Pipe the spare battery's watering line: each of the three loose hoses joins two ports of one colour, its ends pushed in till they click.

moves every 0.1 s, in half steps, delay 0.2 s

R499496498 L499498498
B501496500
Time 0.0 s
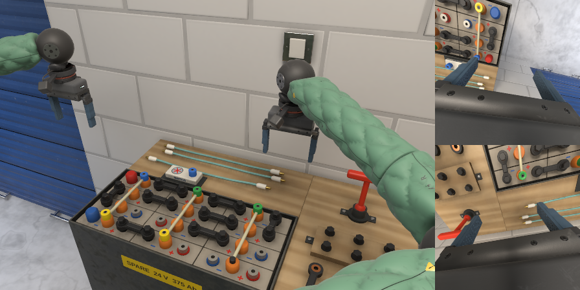C533 R544635443500600500408500539110e579594321 L396621469500600500408500539110e274584441

B504485499
R502500496 B509471498
B512459497
B514451496
B514450496
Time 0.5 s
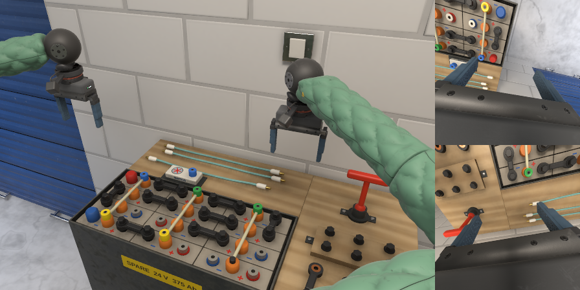C533 R552634441501600500408501539110e585594319 L404621469501600500408501539110e282584441

B513455497
B510466497
B506479498
hold
L490498499
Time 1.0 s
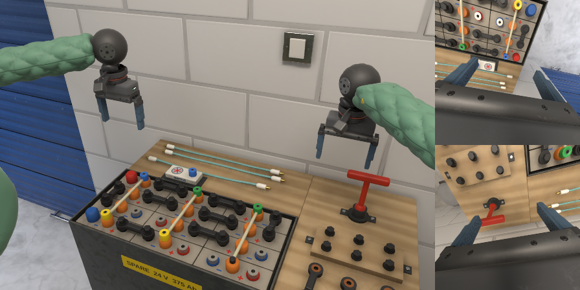C533 R580635436499600500409500541110e610594314 L433621465499600500409499541110e307584439

hold
hold
hold
hold
hold
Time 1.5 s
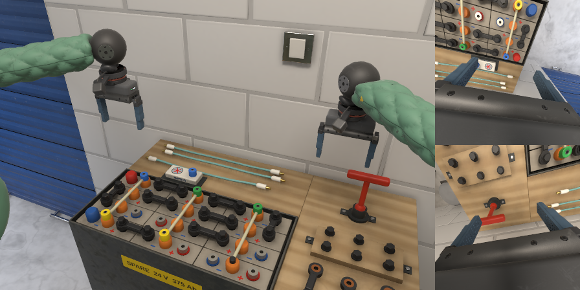C533 R579634436500600500409500541110e612594313 L432621465500600500409500541110e310584439

hold
hold
hold
R489502505501508497494 L500506507503492501494
R480510513502516496483 L502516518504484502483
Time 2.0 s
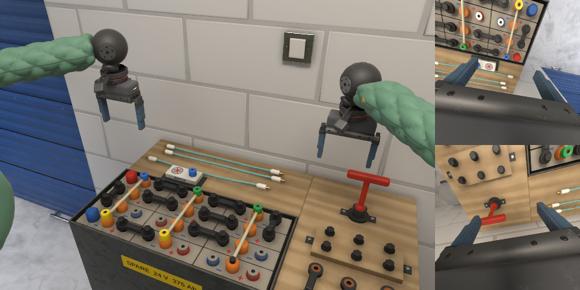C533 R580635436500600500409500540110e612594313 L432621465500600500409500541110e310584439

R469516522503524493500 L503528529507476503500
R462520530505532492487 L504534538508468502474
R455522534503536491500 L504538543509464503500
R453524533503536491488 L502538544509462503488
R453524533503536491500 L502538544511462502500
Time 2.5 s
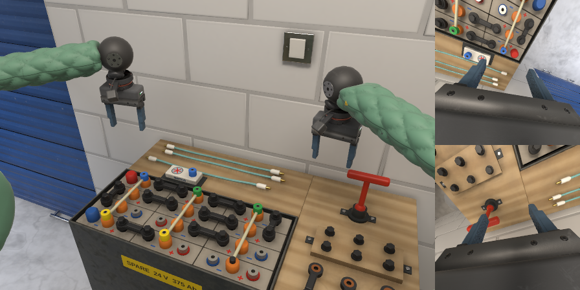C533 R573639441505600502419503558080e610594319 L433628473497600504402497521080e311586440

R456524531505536490488 L502540544512464504488e529504515
R456524531505538490500 L504540543510464505500e535506518
R457524533505536490488 L506536542509464503488e536514519
R457526533505536492500 L504540543511462502500e536518519
R457526533505536492488 L504540543512462504488e538512518
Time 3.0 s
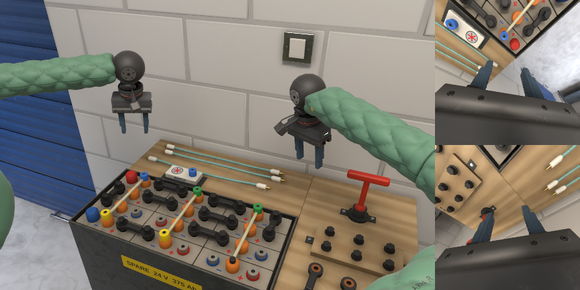C533 R561646451515599501444508582046e604595332 L434639485491599511401492486046e316587443

R456528531503538491500e460508567 L504542543510462505500
R458528530505536490493 L506538542509464503493
R459528529505536490500 L505538540511464502500
R459532529503536491500 L504540538511464502500
R460532531503536491500 L505542540510464505500
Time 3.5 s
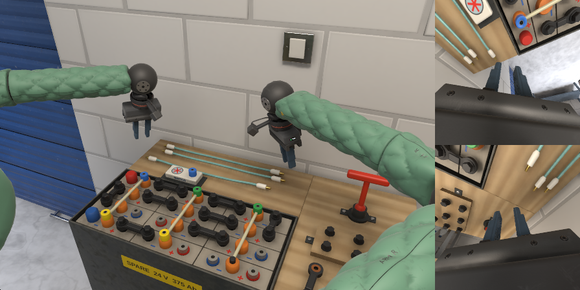C533 R550654460524597498475508596025e596595347 L435651497483597515412492453025e324590446

R462532530505536490500 L505542540510462505500
R463536527506536491500 L507542536511462502500
R464538526505536492500 L505546533511464502500e553522518
R468542524503538491500 L504548531510464505500
R473542520505536490500 L504546528510464505500
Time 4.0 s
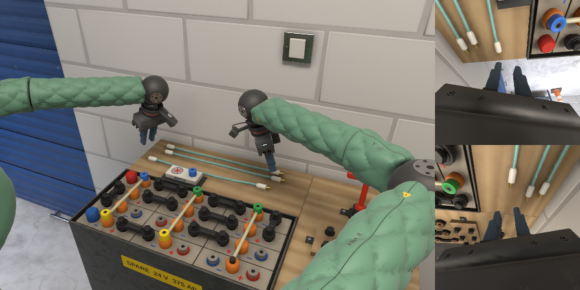C533 R539664469530595492509505599025e586599361 L436663508474595516434495425025e333595450

R478544514506532491500 L504546521509466503500
R482542509503528493500 L503540515508472502500
R491534504502516496500 L503532508506484501500
R496528501502506499500 L501528502503494501500
R501514497 L499514498
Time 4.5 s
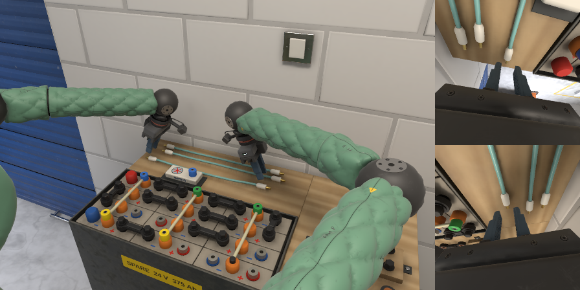C533 R533676474534593485538501592025e576605371 L437676515466593515459499409025e341601453

L501502497
hold
R501498497
hold
hold
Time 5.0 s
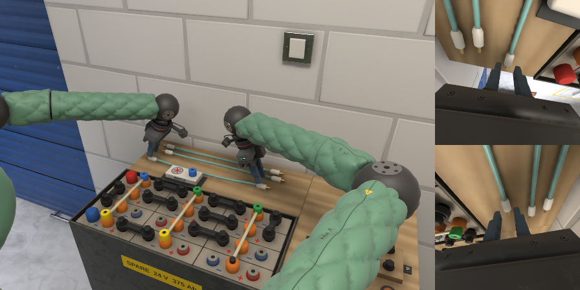C533 R532679474534593485539500592025e575608372 L437680515466593515460500408025e342603453

R502496496 L502494496e519500504
R502494496 L503492493
R502494496
hold
hold
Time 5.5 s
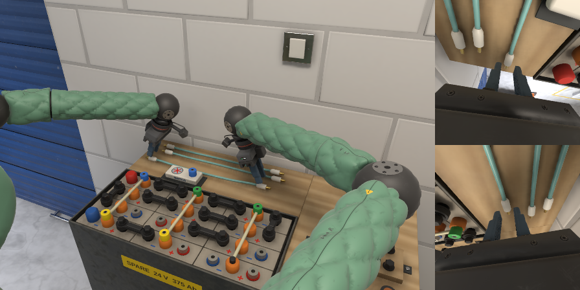C533 R533679474534593485539500592025e576608372 L437679515466593515460500408025e343602453

R499506496500502500500 L501506497
R501516494 L501516497
R501524494 L502522496
R501524497 L502524496
R501520497 L501520497
R501516497 L501516497
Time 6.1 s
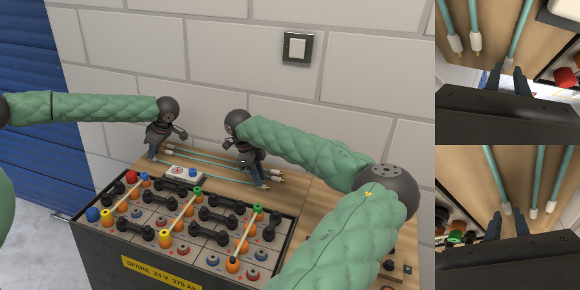C533 R533682473534593485540500592025e575609372 L437682515466593515460500408025e343604453

R499508496 L501508497
R501502497 L501502497
R501498497 L501498497
R501498497
R501498497500500500475 L502498496500500500475
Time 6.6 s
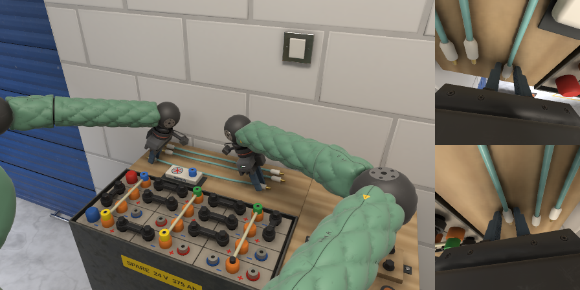C533 R533687473534593485540500592025e575611372 L437687515466593515460500408025e343606454

hold
hold
hold
L501498497
hold
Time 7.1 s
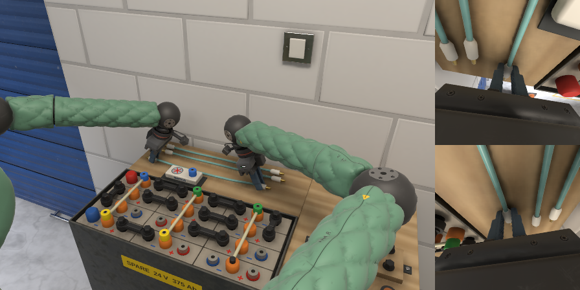C533 R533687473534593485540500592016e575611372 L437687515466593515460500408015e344606454

hold
R501482497 L501482497
R499464496502500503500 L501464497499500496500
R497444495506500513500 L501444494494500487500e491486497
R495434492508500523500 L499432491490500478500
R491426489511500531500e530494473 L497422485486500471500
R485420484513500535500 L495420477484500468500
R474424474513500535500 L490426466483500466500
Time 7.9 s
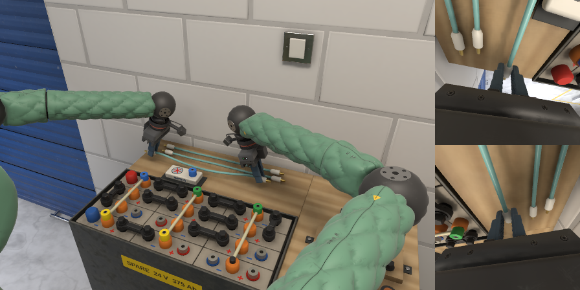C533 R532677473526596488540500592016e579609368 L437677514474596511460500409015e338602452

R464436464513500535500 L485436455483500466500
R455446453514500536500 L481444445483500466500
R448456446512500537500 L477454436483502466500
R444466441512500537500 L475466428483502466500e431520468
R439474440514500536500 L475474425483502466500
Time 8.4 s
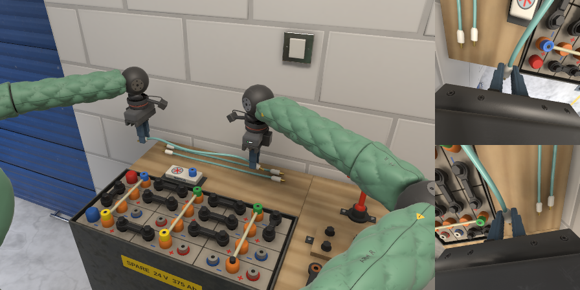C533 R524659465495600501539501592016e591608355 L434659505505600496459499409015e319602446

R435482437514498536500 L476478423483502466500
R433484438511498536500e523542459 L477484422481502467500
R432488439512498537500 L478490419481502467500
R430492441514498536500 L481492419483502466500
R427494440514498536500 L481494417483502466500e441524453
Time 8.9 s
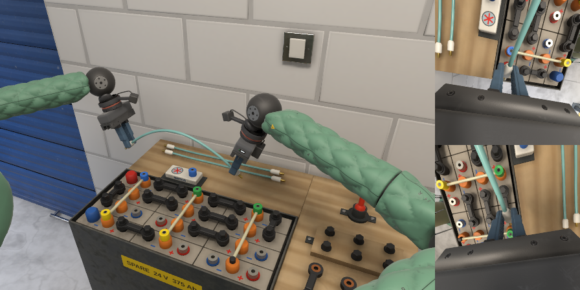C533 R507652450463592513538502593016e600617340 L427653485535592481457498410015e297608434

R427496440514500536500 L483496416483502466500e445522452
R426500441514500536500 L486498416483502466500e447522451
R424502442514498536500 L486502416484504465500e452520452
R422506443514498536500 L486508416484504465500
R422510443516498535500 L487512415483502466500
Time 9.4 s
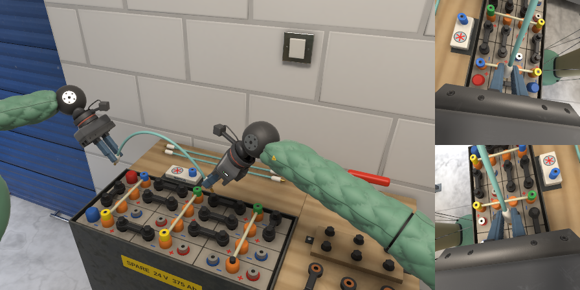C533 R488651434436573523537502593016e605631328 L422651464560573468455498411015e279613419

R421518444516498535500 L489518414483502466500
R427524450515498533500 L492524422485502467500
R440538456511498528500 L491536432488502474500
R454546463508498519500e485560481 L491544446491502482500
R476540478 L494540468
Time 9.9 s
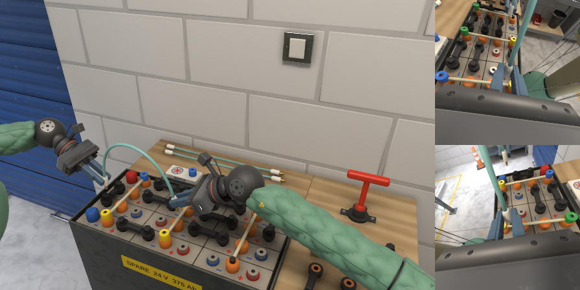C533 R467655420417546530534500594016e604650319 L418656442578546458453500412015e266617404

R490530488 L497532485
R498518494500500500500 L498518494
hold
hold
hold
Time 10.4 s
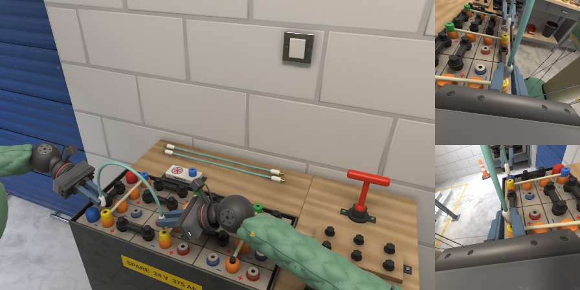C533 R460665415413538531534500594016e602659315 L417665435581537455452500412015e263619400

hold
R501504497501500502500 L503500498499500498500
R500510500 L503506498
R500512500 L503508498
R499510498 L501508497
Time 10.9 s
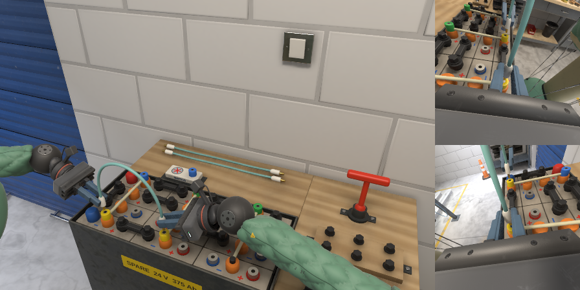C533 R460666415413537531534500594016e602659315 L417666435582537455452500412015e263619400

R501510497 L501510497
R501510497 L501510497
R501514497 L501514497
R501520497 L501518497
R501524497498500497500 L502522496502500503500
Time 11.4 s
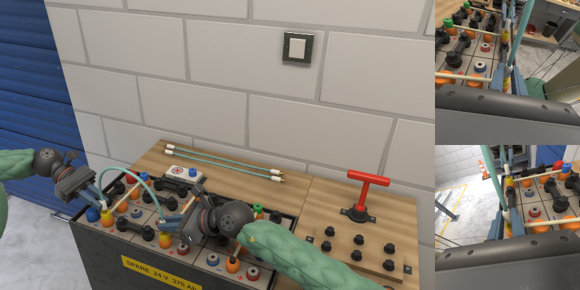C533 R460669415413537532534500594016e601661314 L417669435582536455452500412015e264620401

R499526498497500492500 L502524496503500508500
R499528498496500491500 L502524496503500508500
R499530498 L502526496
R499530498 L502522496
hold
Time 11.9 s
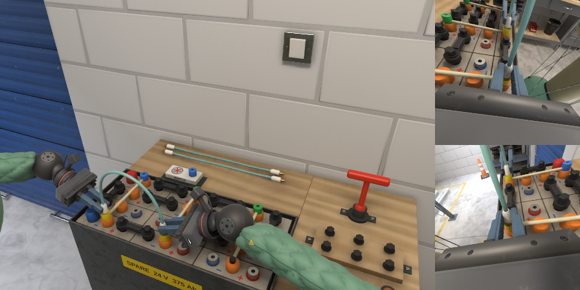C533 R460672415413538532534498594016e601662314 L417672435581538456452501412015e264621402

L502520496
L502520496503500508500
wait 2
R501512497497498495500 L502512496501500504500
R501504497497498499500 L501504497499500503500
R501500497 L501498497501500502500
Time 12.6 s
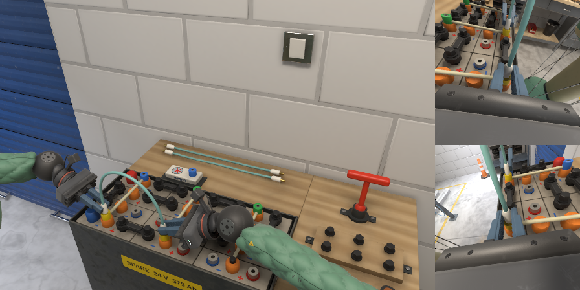C533 R460672415413537532534499594016e600663314 L417672435582537456452500412015e265622402

R501496497500500500500 L501494497500500500500
hold
R502494496
hold
hold
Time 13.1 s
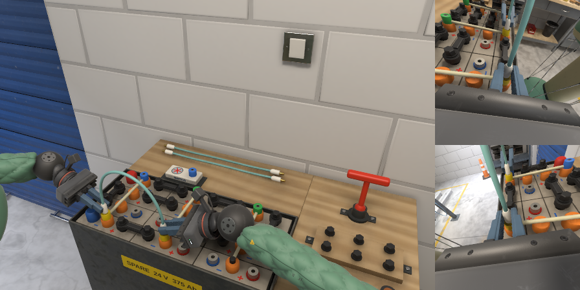C533 R460672416412537531533500594016e601664314 L417672435582536455452500412015e264622401

R502494496502500499515 L501494497500500500515
hold
hold
hold
R499500498
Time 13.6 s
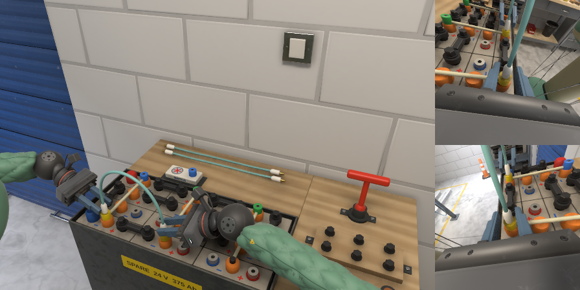C533 R460671415412537531533500594031e601663313 L417671435581537455452500412030e264621401

R499500498
hold
hold
hold
R516482492 L489482505
R535464491 L478466517
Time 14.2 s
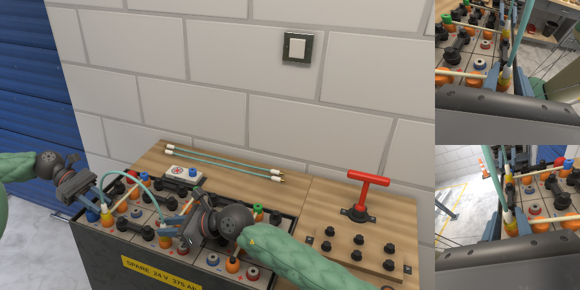C533 R460672415413537531533500594031e601663314 L417672435582536455452500412030e264621401

R554452505498502494500 L482452535503500505500
R565448522494502487497 L496448553508500512497e516486525
R571456539490500478500 L513454568513500523500
R568468549488500470500e510428544 L525468572515498531500
R568476556487502465500 L531478573517498534500
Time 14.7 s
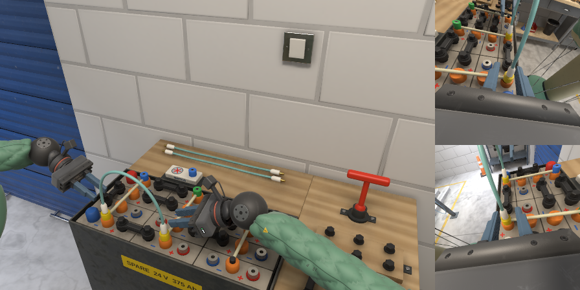C533 R470663417415542531534500594031e605655311 L414663442580541456452500412027e264618401

R568482556486502464500 L533482572517498534500
R569486555486502464500 L535484572519498536500
R568488553488502463500 L534488571519498536500
R568490553488502463500 L536490570519498536500
R568492556486502464500e479444564 L536494570517498534500e584480574
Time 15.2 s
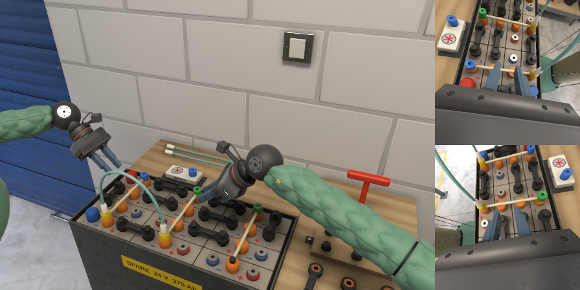C533 R489657432432569524535501594028e606637322 L422658463564569465453499412027e278616417

R567494559486502464500e476442566 L537494571517498534500e590474572
R570496559486502464497 L537496574519498536497
R569498558486502464500 L535500572520498535500
R569500558486500461500 L537502571520498535500
R568504556488500463500 L536504570517498534500e605474555
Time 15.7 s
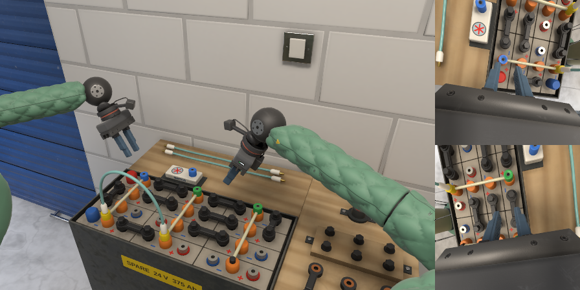C533 R507656448458590515537502593025e602622337 L431657483539590478455498411025e298610434

R568506556488502463500 L537506571519500536500e610472552
R568512556486502464500 L536510570519500536500e612476546
R565516555486502464500 L535516568519500536500e617486543
R566520557488502463500 L535522568519498536500e624486540
R563530552488500463500 L533530565517498534500e623494534
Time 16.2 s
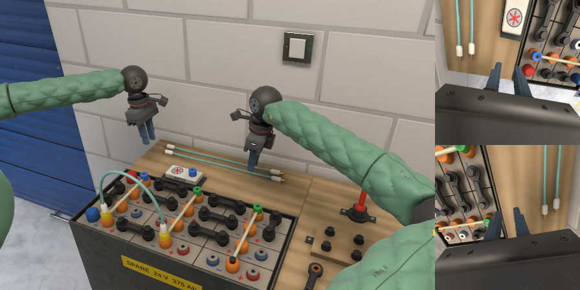C533 R525658464490600502538502592025e593610352 L440659503508599494457498410024e323602447

R559538550488500463500 L532538560517500534500e621500528
R554546546489502464500 L528548554517500534500
R543556536489502469500 L522556541517500530500
R530558524491500475500 L515556526514500525500
R514550510495498484500 L507548510
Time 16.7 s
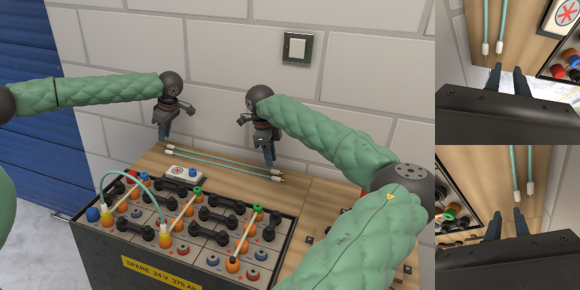C533 R542667479523597489540501592025e580605368 L449668521477597509459499409024e351599455

R504538502 L503532501503500505500
R502518499502500499500 L499514498
R501504497
hold
hold
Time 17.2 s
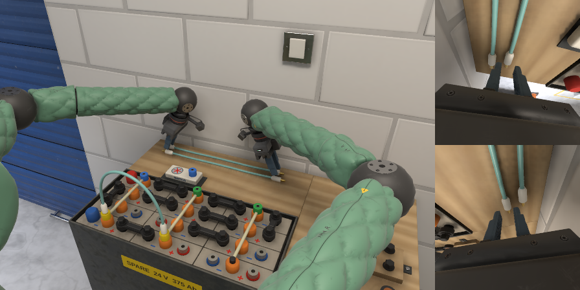C533 R546679483535593485540500592025e574608373 L451679525466593515459500409024e360603456

hold
hold
R499508498 L502506496e525510502
R499518498 L501516494
R501524497 L502522496
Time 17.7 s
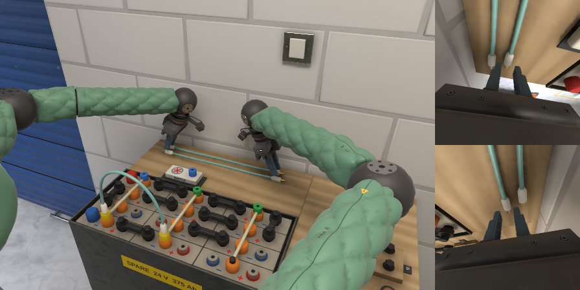C533 R546679483535593485540500592025e574608373 L451679525466593515459500409024e360603456

R501526497 L501526497
R501522497 L501520497
R501516497 L501514497
R499508496 L502508496
R499504496 L502504496
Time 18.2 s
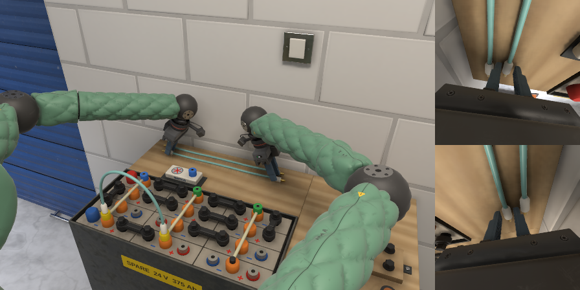C533 R546685483534593485540500592025e573611374 L451685525466593515459500409024e361605456

R501500497500502500500
hold
hold
R501498497500500500476 L501498497500500500476
hold
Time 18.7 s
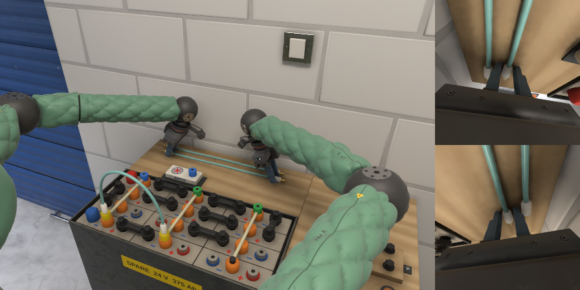C533 R546687483534593484541500591025e573612374 L451687525466593515459500409024e361606456

hold
hold
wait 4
R501484497502500503500 L501484497499500498500
R501470497504500507500 L501470497498500494500
R499456496507500514500 L499456496493500486500e494496499
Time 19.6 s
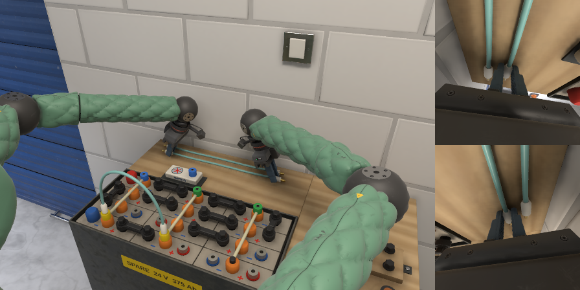C533 R546687483535593484541500591016e573612374 L451687525466593515459500409015e361606456

R495450496508500523500 L500450493487500477500
R496444501511498531500 L500442493486498471500
R492442505512496533500 L501440487485498469500
R490442507512494533500 L500442481485494469500
R485442510512490533500 L497444473484492468500e461506492
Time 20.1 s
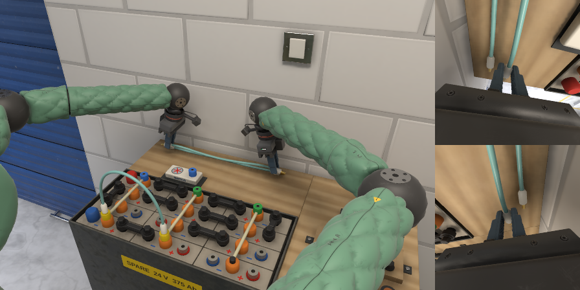C533 R545676483519598491540501592016e579610369 L451677524481598508459499409015e353604455

R482446512512488533500 L493446467485490467500e453510490
R474448515510486534500 L488446463486488468500
R465452513510484534500 L484452458488486470500
R461462509509484532500 L481460453489486469500
R456466510506484532500 L480464451489486469500
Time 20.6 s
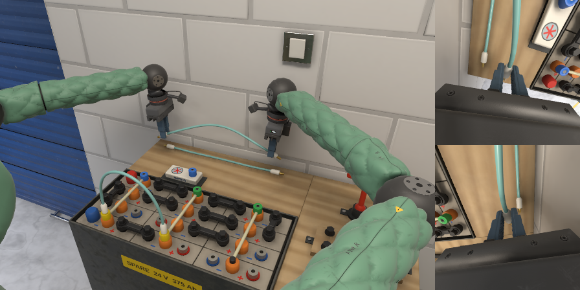C533 R540662487489599501531502595016e583610364 L450662518510599495466498406015e336604452

R448470508506482532500 L478470448489484469500
R442478507506482532500 L479476447492484469500
R438480504505482533500 L479480447494484468500e430526467
R435484502502482532500 L479484447494484468500e431524464
R433488501502482532500 L482486450494484468500e438528464
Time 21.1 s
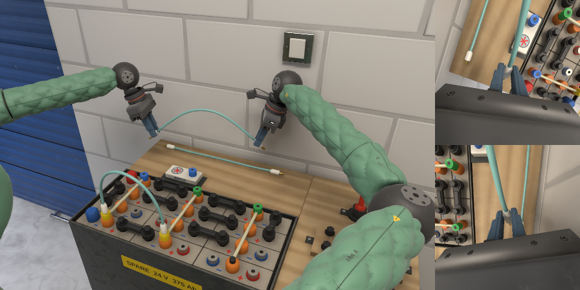C533 R527654490461592504515502599016e582617365 L444654505538592490479498402015e315610444

R428490499502482532500 L484488450495484467500e439528461
R427494495502484532500 L485494452498486468500e443528461
R422498491500484533500 L487498454498486468500e445526460
R421498489499484534500 L489500457500488467500
R419506486499484534500 L493504459501490466500
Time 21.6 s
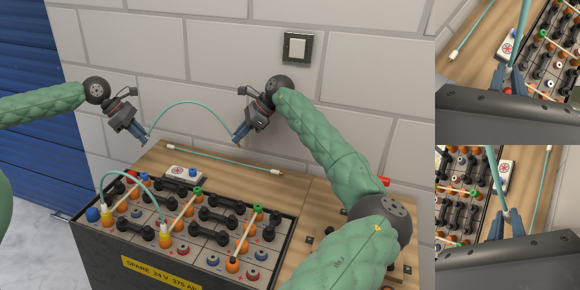C533 R508652490435576497498502600016e575628370 L439652492565576494493498400015e294615431

R417510483497486533500 L495510463501490466500
R418518480497488535500 L498518468501492466500
R418526480497490535500 L500526474501494466500
R433536482496494531500e457566507 L504534481502496470500
R449540483498498523500 L506540487504498476500
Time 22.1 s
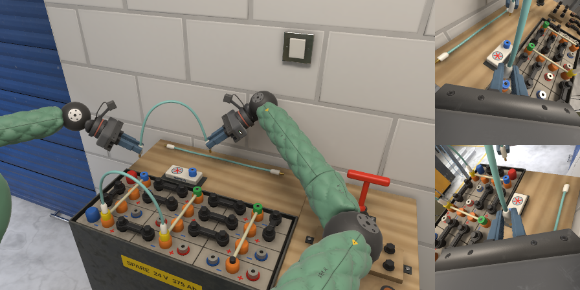C533 R486654487416553485483501599016e566643374 L437654482585553501502499400015e280621419

R472538487499500513500 L503538491
R489530490 L500530493
R498514494 L499516496
R501502497
hold
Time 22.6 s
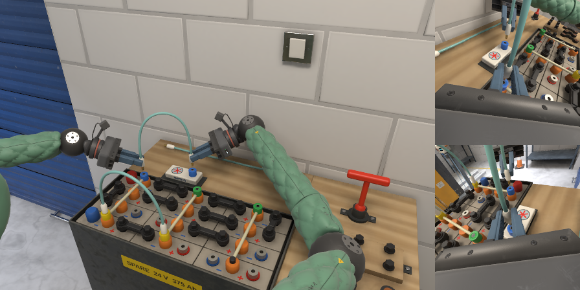C533 R475664484409537482481500598016e561656372 L437664480593538504504500400015e277629415

hold
R501502497 L502500496
R502508499 L503504498501500497500
R502510499 L503506498
R501510497 L502508499
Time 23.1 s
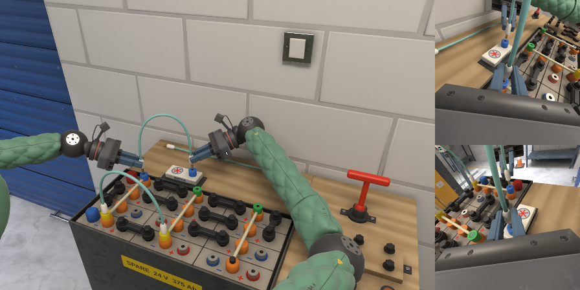C533 R475665484409538482481500598016e561656372 L437665480593538504504500400015e277629415

R501510497 L501508497
R501510497 L501510497
R501512497 L501512497
R501518497 L501518497
R501526497501500497500 L502524496499500506500
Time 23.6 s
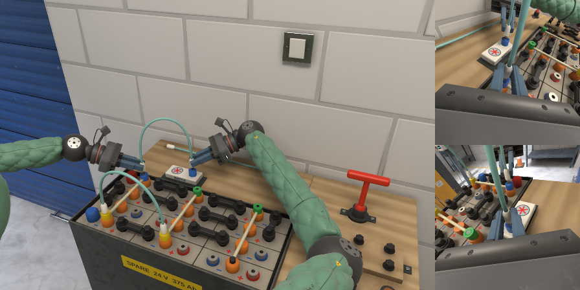C533 R475669484409537482481500598016e560658372 L437668480593536504504500400015e277631415

R501532497500500493500 L503532498498502508500
R501530497 L503528498498502508500
R499534498500500493500 L503532498
R499534498
hold
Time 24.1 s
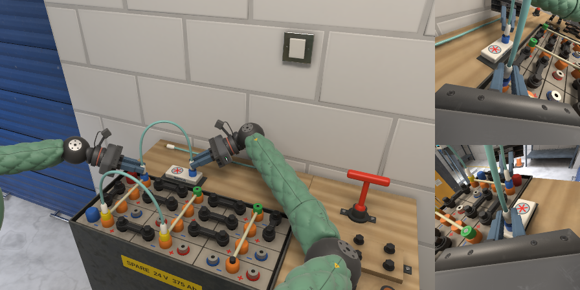C533 R475671484409538483481499598016e559659372 L437671480593537504504501400015e278633415

hold
hold
R501514497499500496500 L502512496501500504500
R501504497499500498500 L501504497499500503500
R501498497499500498500 L501498497500500500500
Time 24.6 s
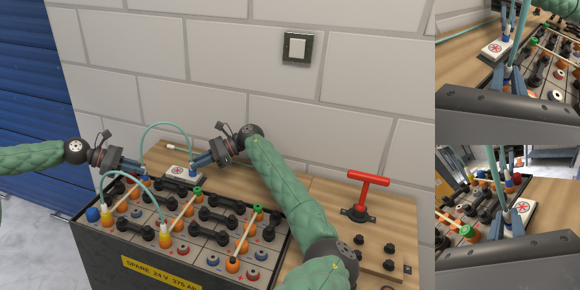C533 R475672484409538482481499598016e559659373 L437672480593537504504500400015e279634415

R501494497 L501494497
R502494496502500499500
hold
hold
R502494496502502499515 L501492497502500499515
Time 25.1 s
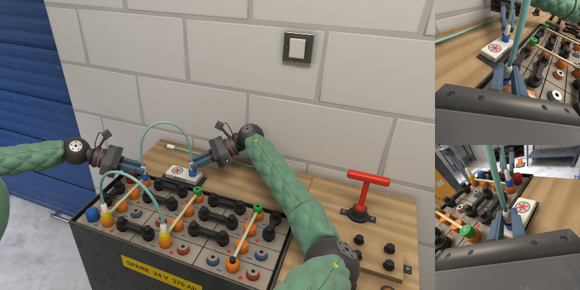C533 R475672484409537481480500598016e559660373 L437672480593537503503500400015e278633415

hold
hold
hold
hold
hold
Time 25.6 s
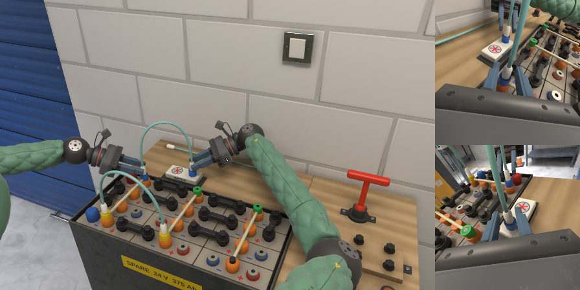C533 R475671484409538482481500598031e560659372 L437671480593536503503500400030e278633415

R517482501 L486484497
R534464504 L473466499
R544454505501504490500 L473452510
R547456503499508479497 L484448520501500502497e507484510
R554460505497510471500 L497456533502500506500
R554470505499512465500 L509468539503502512500
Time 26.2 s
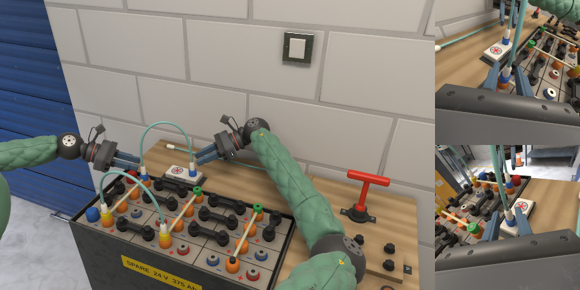C533 R480666485410540483482500598031e563655372 L433666481593536503503500400030e275630412

R555476504499512465500 L516478542505504523500
R557478503499512465500 L520482545507506533500
R554484503499512465500 L518484543510506537500
R556486502499514465500 L520486545511506538500
R553490501499512465500 L518490543511506538500
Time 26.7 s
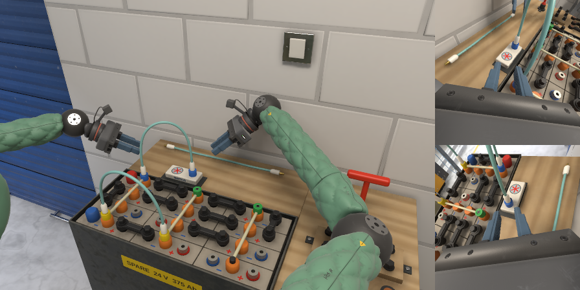C533 R495659487424565491493506600028e572638371 L435658492586550502500504400027e282625420

R556490502499512465500 L520492545511506538500
R557492503499512465500 L519494547511506538500e579470558
R557494503499512465500e496448512 L521496546509506539500
R557498503499512465500 L520498545511506538500
R557496503499512465497 L518500543510506537497
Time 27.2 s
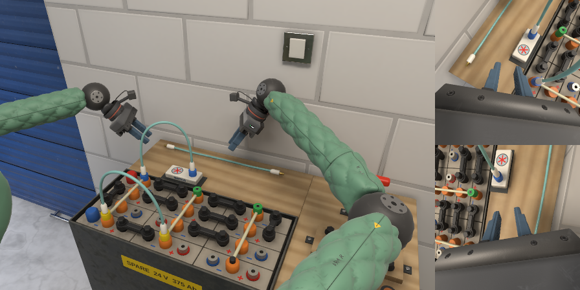C533 R510656489448585497507508599028e577624369 L440657505564577503491512401027e297617434

R556502502499512465500 L518502543510506537500
R556502502499512465500 L520506542511506538500
R556508502499512465500 L521508543511506538500
R556510502499512465500 L520512542511506538500
R553516501499512465500 L519516540511506538500
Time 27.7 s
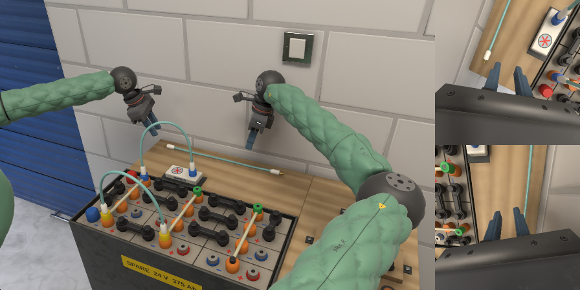C533 R524657490477597500520505598025e578611369 L444658517535593508480515403027e317609445

R550520503499512465500 L518520538511506538500e601482530
R547524503499514465500 L516526535511506538500e608484530
R543528500500512467500 L514532532510506537500
R538538499499512465500 L512538526511508538500
R533540500499512465500 L511540521511508538500
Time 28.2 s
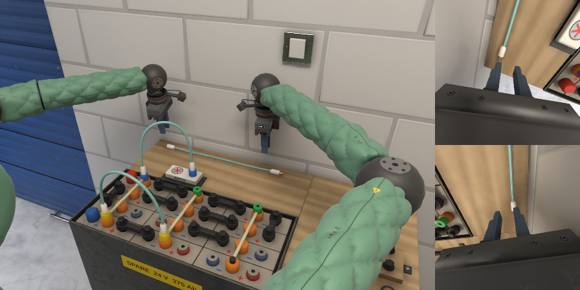C533 R538663492508600499532498595025e576604371 L449663529502599515470515406024e340602453

R522540500499512469500 L506538513510506534500
R513536498500510474500 L504536507509504528500
R508532497499506484500 L501532502505502516500e558516508
R502528496 L503528498502502506500
R502516496 L501514497
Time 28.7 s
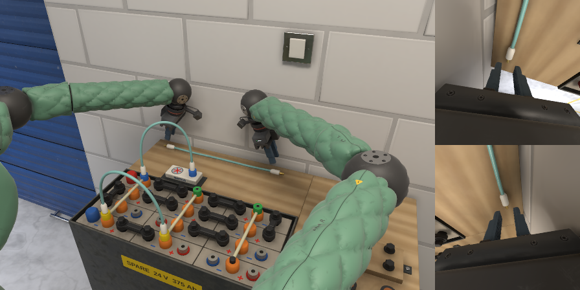C533 R546674493536593495540489591025e570604376 L451674534473593524460512409024e358602456

R502504496
L501496497
hold
R501500497 L501498497
R499508498 L501506497
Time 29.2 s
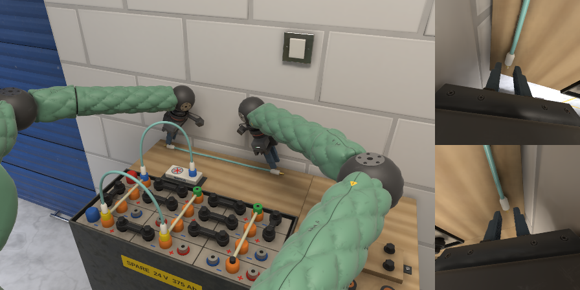C533 R546678492539592495541488590025e570606377 L452678535470592525459511409024e360603456

R499516498 L502516499503498501500
R501522497 L502522499
R501524497 L502522496
R501520497 L502518496
R501514497 L501514497
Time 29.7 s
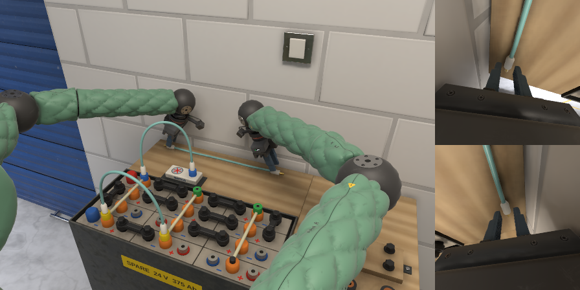C533 R546682492539592495541488590025e569608377 L452682535470592525460512409024e361605456

R501510497 L501508497
R499506496 L501504497
R498500494496500501500 L501500494496500501500
R499500491491500504500 L499498491491500504500
R496500491487498506500 L498498489487500506500
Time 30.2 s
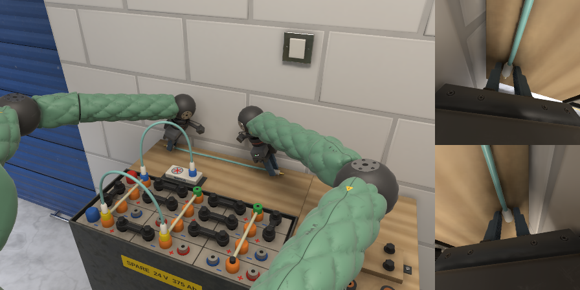C533 R546686492539592495541488590025e569610378 L452686535470592525460512409024e361607456

R498500489487500506500 L498498489487500506500
R497498492491500504500 L497498492491500504500e538508504
R498498494495500503500 L497498495495500503500e532506501
Le527512501
L499496496
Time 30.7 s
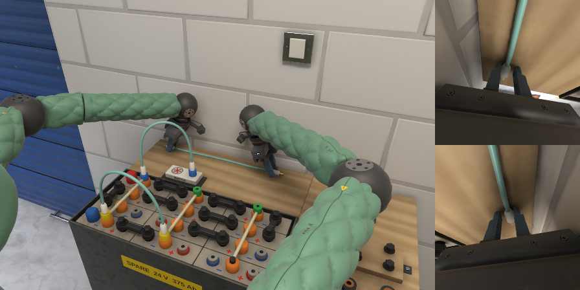C533 R545687491535593486541499591025e566611379 L451687533466593516459501409024e364608457

R499496496500500500476 L499496496500500500476
hold
hold
hold
hold
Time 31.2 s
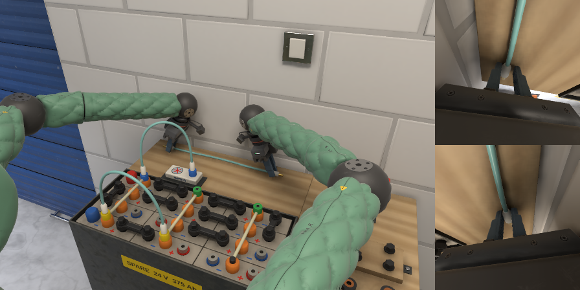C533 R545687491534593485541500591016e566612379 L451687533466593515459500409017e364607456

hold
R501480497 L501480497
R501462497 L501460497
R501436497506500506500 L502434496498500494500
R499416496510500512500 L502416496497500485500
R499398496515500519500 L501398494496500476500e480478499
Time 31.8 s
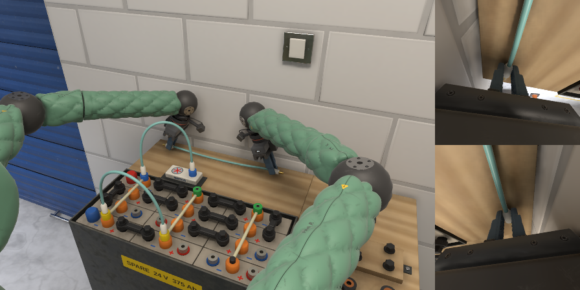C533 R545683491534593485541500591015e567610379 L451684533466593515459500409015e364606456

R499388496517502522500 L503388493496500472500e476470496
R498386497517502522500 L505386492496498472500
R495388496517502522500 L508388490494498473500
R495386496518502524500 L510384489493498471500
R493386493518502524500 L510384486495498470500e485480495
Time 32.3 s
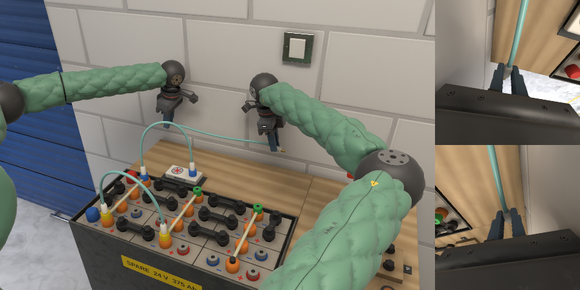C533 R545658490519598497542494591015e576600371 L451658532485598513460506408015e353597455

R493390490518502524500 L511388483496498472500e491482497
R493388486518502524500 L512386478496496472500e493484497
R492386481518504524500 L515388471493496471500e492488495
R492390477517504522500 L518390465493496471500e492490495
R491396468517504522500 L516394456493496471500e491490497
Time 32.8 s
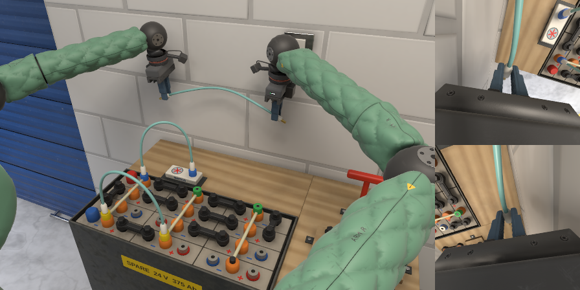C533 R543628489498599514545488588015e584593361 L454628529512599508465511407015e343590452

R491400458516504525500 L519400445494496473500e487490494
R492408443516504525500 L523410430494496473500
R493420431515504523500 L525420417494496473500
R492436419515504523500 L526434404493496471500
R492452412515506523500 L526452397491494472500
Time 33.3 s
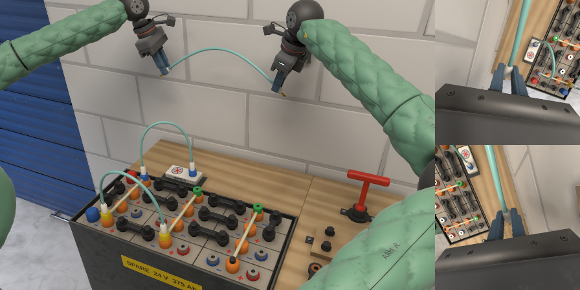C533 R540601480478593530552485584015e593589349 L458601516537593503472515405015e335586449

R492480407515506523500e549538418 L527480392492494474500e467526493
R493506409514504525500e547548414 L527506392492496474500e460532490
R490536416514504525500 L529534398492496474500
R489558428513506523500 L527556410491496475500
R486578442513506523500 L527578425491494475500
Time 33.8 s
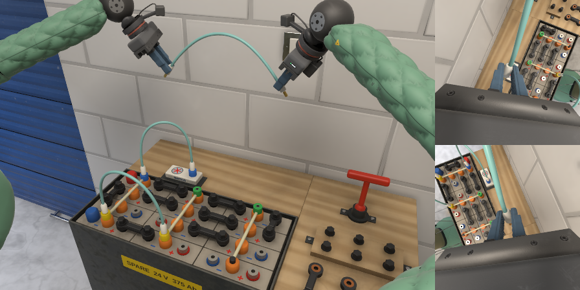C533 R538592457462581544559485579015e607596326 L465592489558581501481515403015e322590446

R483586456513504523500 L526590438492494474500
R481592467513506523500 L525596448492494474500e476570492
R479596475513506523500 L522596457491494475500
R478598481514506525500 L523598461491494475500
R478600485514506525500 L523602466491494475500e490570492
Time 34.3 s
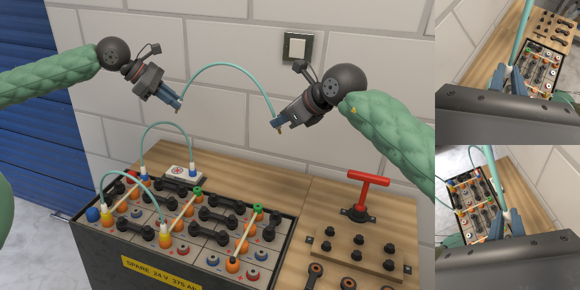C533 R534612443449566556566489574015e615613304 L473612471575566499489512401015e312605442

R478598493511506524500e499562469 L524598470491494475500e492566491
R476600496511506524500 L524600475491494475500e500574493
R476598499511508521500 L522600479489494476500e505576492
R478602500510506520500 L520602480490494478500e507574493
R486592500506504513500 L511590488496496486500e508558495
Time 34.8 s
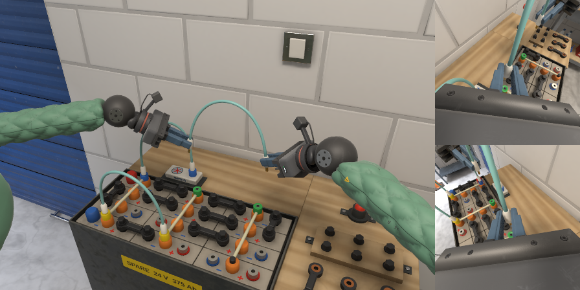C533 R529638440440546565572496569015e616629291 L479639462588547499497504400015e307622439

R493584497 L505582492
R498560497 L501560497
R499538498 L498538497
R499516498 L498516497
hold
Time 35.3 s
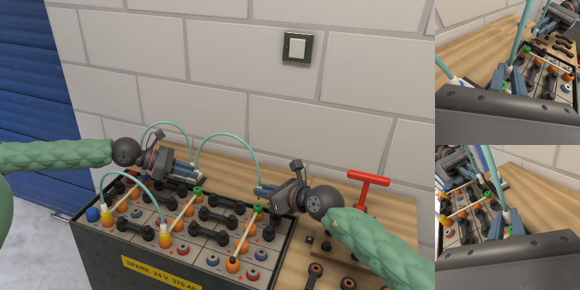C533 R526662440438537569575500567015e614642288 L482663460593537500500500400015e307636437

hold
L499498498
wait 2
R497496499
R496494501
hold
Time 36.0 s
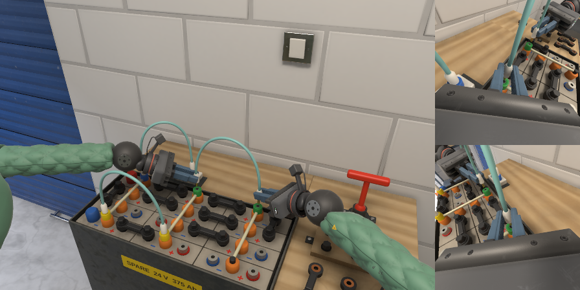C533 R526665440438537569575500567015e614643288 L482665460593537500500500400015e307637436

hold
hold
R498504497 L498502497
R498512497503500501500 L498508497
R498512497 L499510498499500498500
R498510497 L501510497
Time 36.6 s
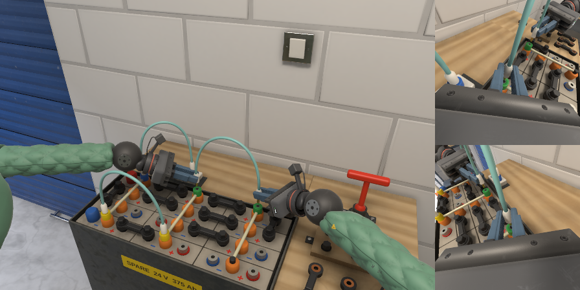C533 R526665440438538569575500567015e614643288 L482666460593537500500500400015e307637436

R499510498 L499510498
R499512498 L499510498
R499514498 L499512498
R499518498499500498500 L498520497
R497526499495500496500 L499526498501498504500
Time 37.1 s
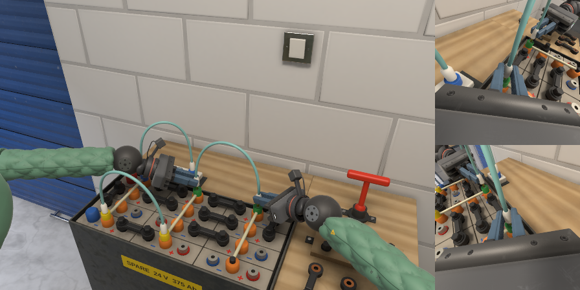C533 R526669440438536570575499567015e613645287 L482669460593536499499500400015e307639436

R497530499492500495500 L499530498501500509500
R497530499 L499530498499500510500e515498509
R497532499492500495500 L499532498
R497532499 L499532498
hold
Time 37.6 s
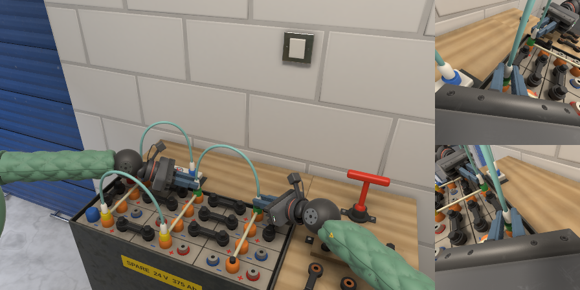C533 R525671440439536570575499566015e613646288 L482671459593537501500501400015e308640436

R497524499 L499524498
hold
R497522499 L499522498
R497514499496498498500 L499514498499500506500
R499504498497498499500 L499504498499500503500
R499500498500500500500 L497500499498500501500
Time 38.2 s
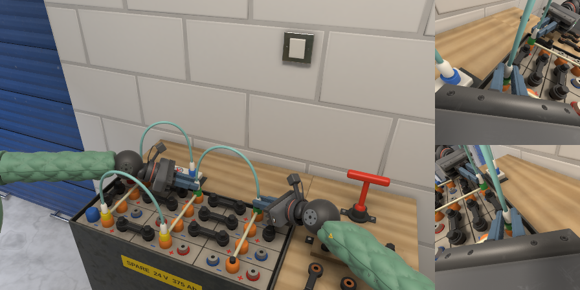C533 R525672440439537570575499566015e613647288 L482672460593537500500501400015e308640436

R498496497 L496496498500500500500
R498494497 L496494498
hold
hold
R498494497500500500515 L496494498500500500515
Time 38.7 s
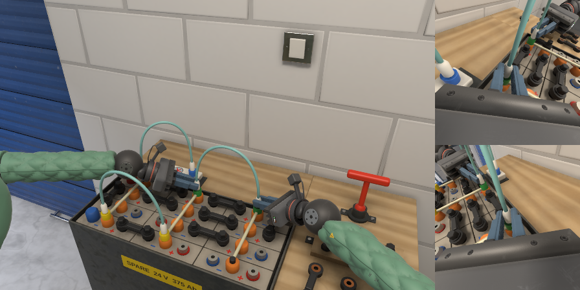C533 R526672440438537569574500567015e613647287 L482672460593537500500500400015e307640436

hold
hold
L499498496
hold
hold
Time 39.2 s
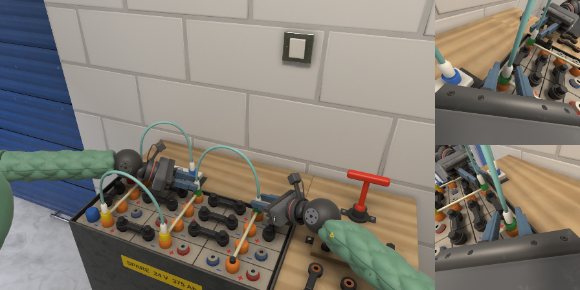C533 R525671440438537569574500567030e613646287 L482672460593537500500499400030e307640436

hold
hold
hold
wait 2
R499500498
hold
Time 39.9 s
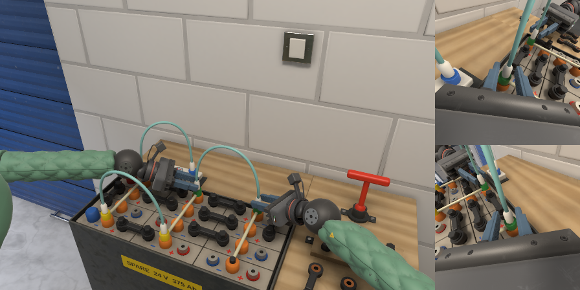C533 R525671440438537569574500567030e613646287 L482672460593537500500499400030e307640436

hold
hold
R509490485502500499503 L480488499502500499503
R520482472502500499506 L460474497502500499506
R531472460 L443452497
R534466456500500500503 L438434497500500500503
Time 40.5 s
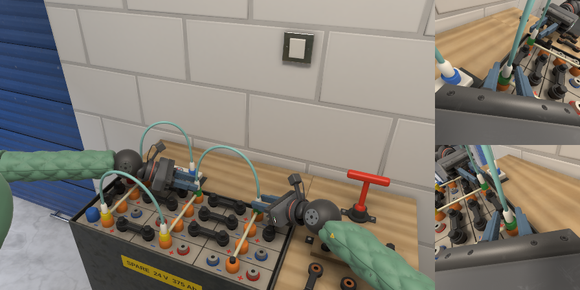C533 R526671439438537569574499567030e613646286 L481671460593537500500500400030e306640435

R535462458 L440420499
R531462463 L447412499e462460482
R526460471e506478472 L456408498e467460486
R521462474500500500505 L463404498500500500505
R517460479 L468404499
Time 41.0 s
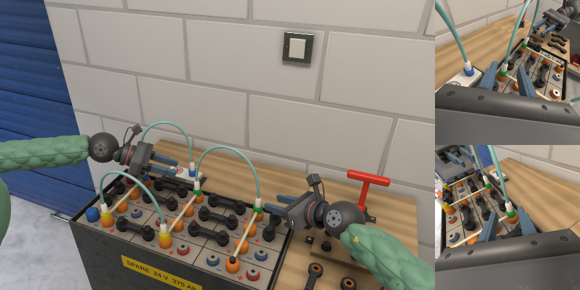C533 R535663429438537570575499567039e615640273 L466654460593537500500500400039e292631428

R514460481 L473408499
R510462486 L479422497
R507472488 L488440496
R501486494 L494468499
R499494498
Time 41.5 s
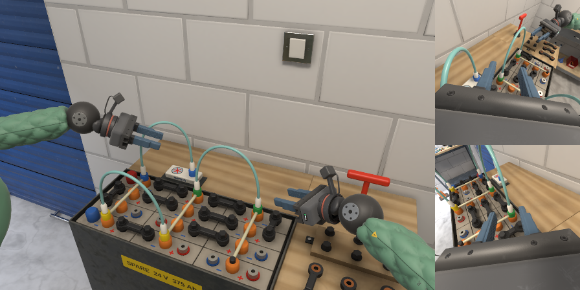C533 R540653424438537570575499566044e617634266 L458630460593537500500500400044e286622424

hold
hold
hold
hold
hold
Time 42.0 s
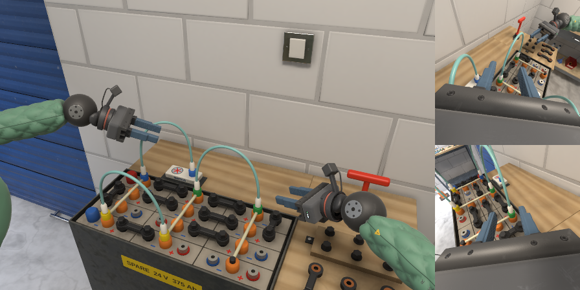C533 R540652423438537570575499567044e617634266 L457627460593537500500500400044e285621424

hold
hold
hold
hold
hold
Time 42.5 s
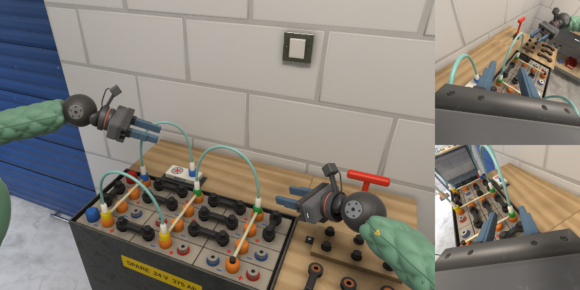C533 R540652423438537570575499567044e617634266 L457627460593537500500500400044e285621424

hold
hold
hold
hold
hold
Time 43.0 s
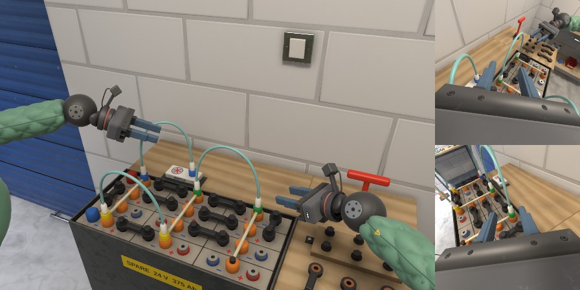C533 R540652423438537570575499567044e617634266 L457627460593537500500500400044e285621424

done
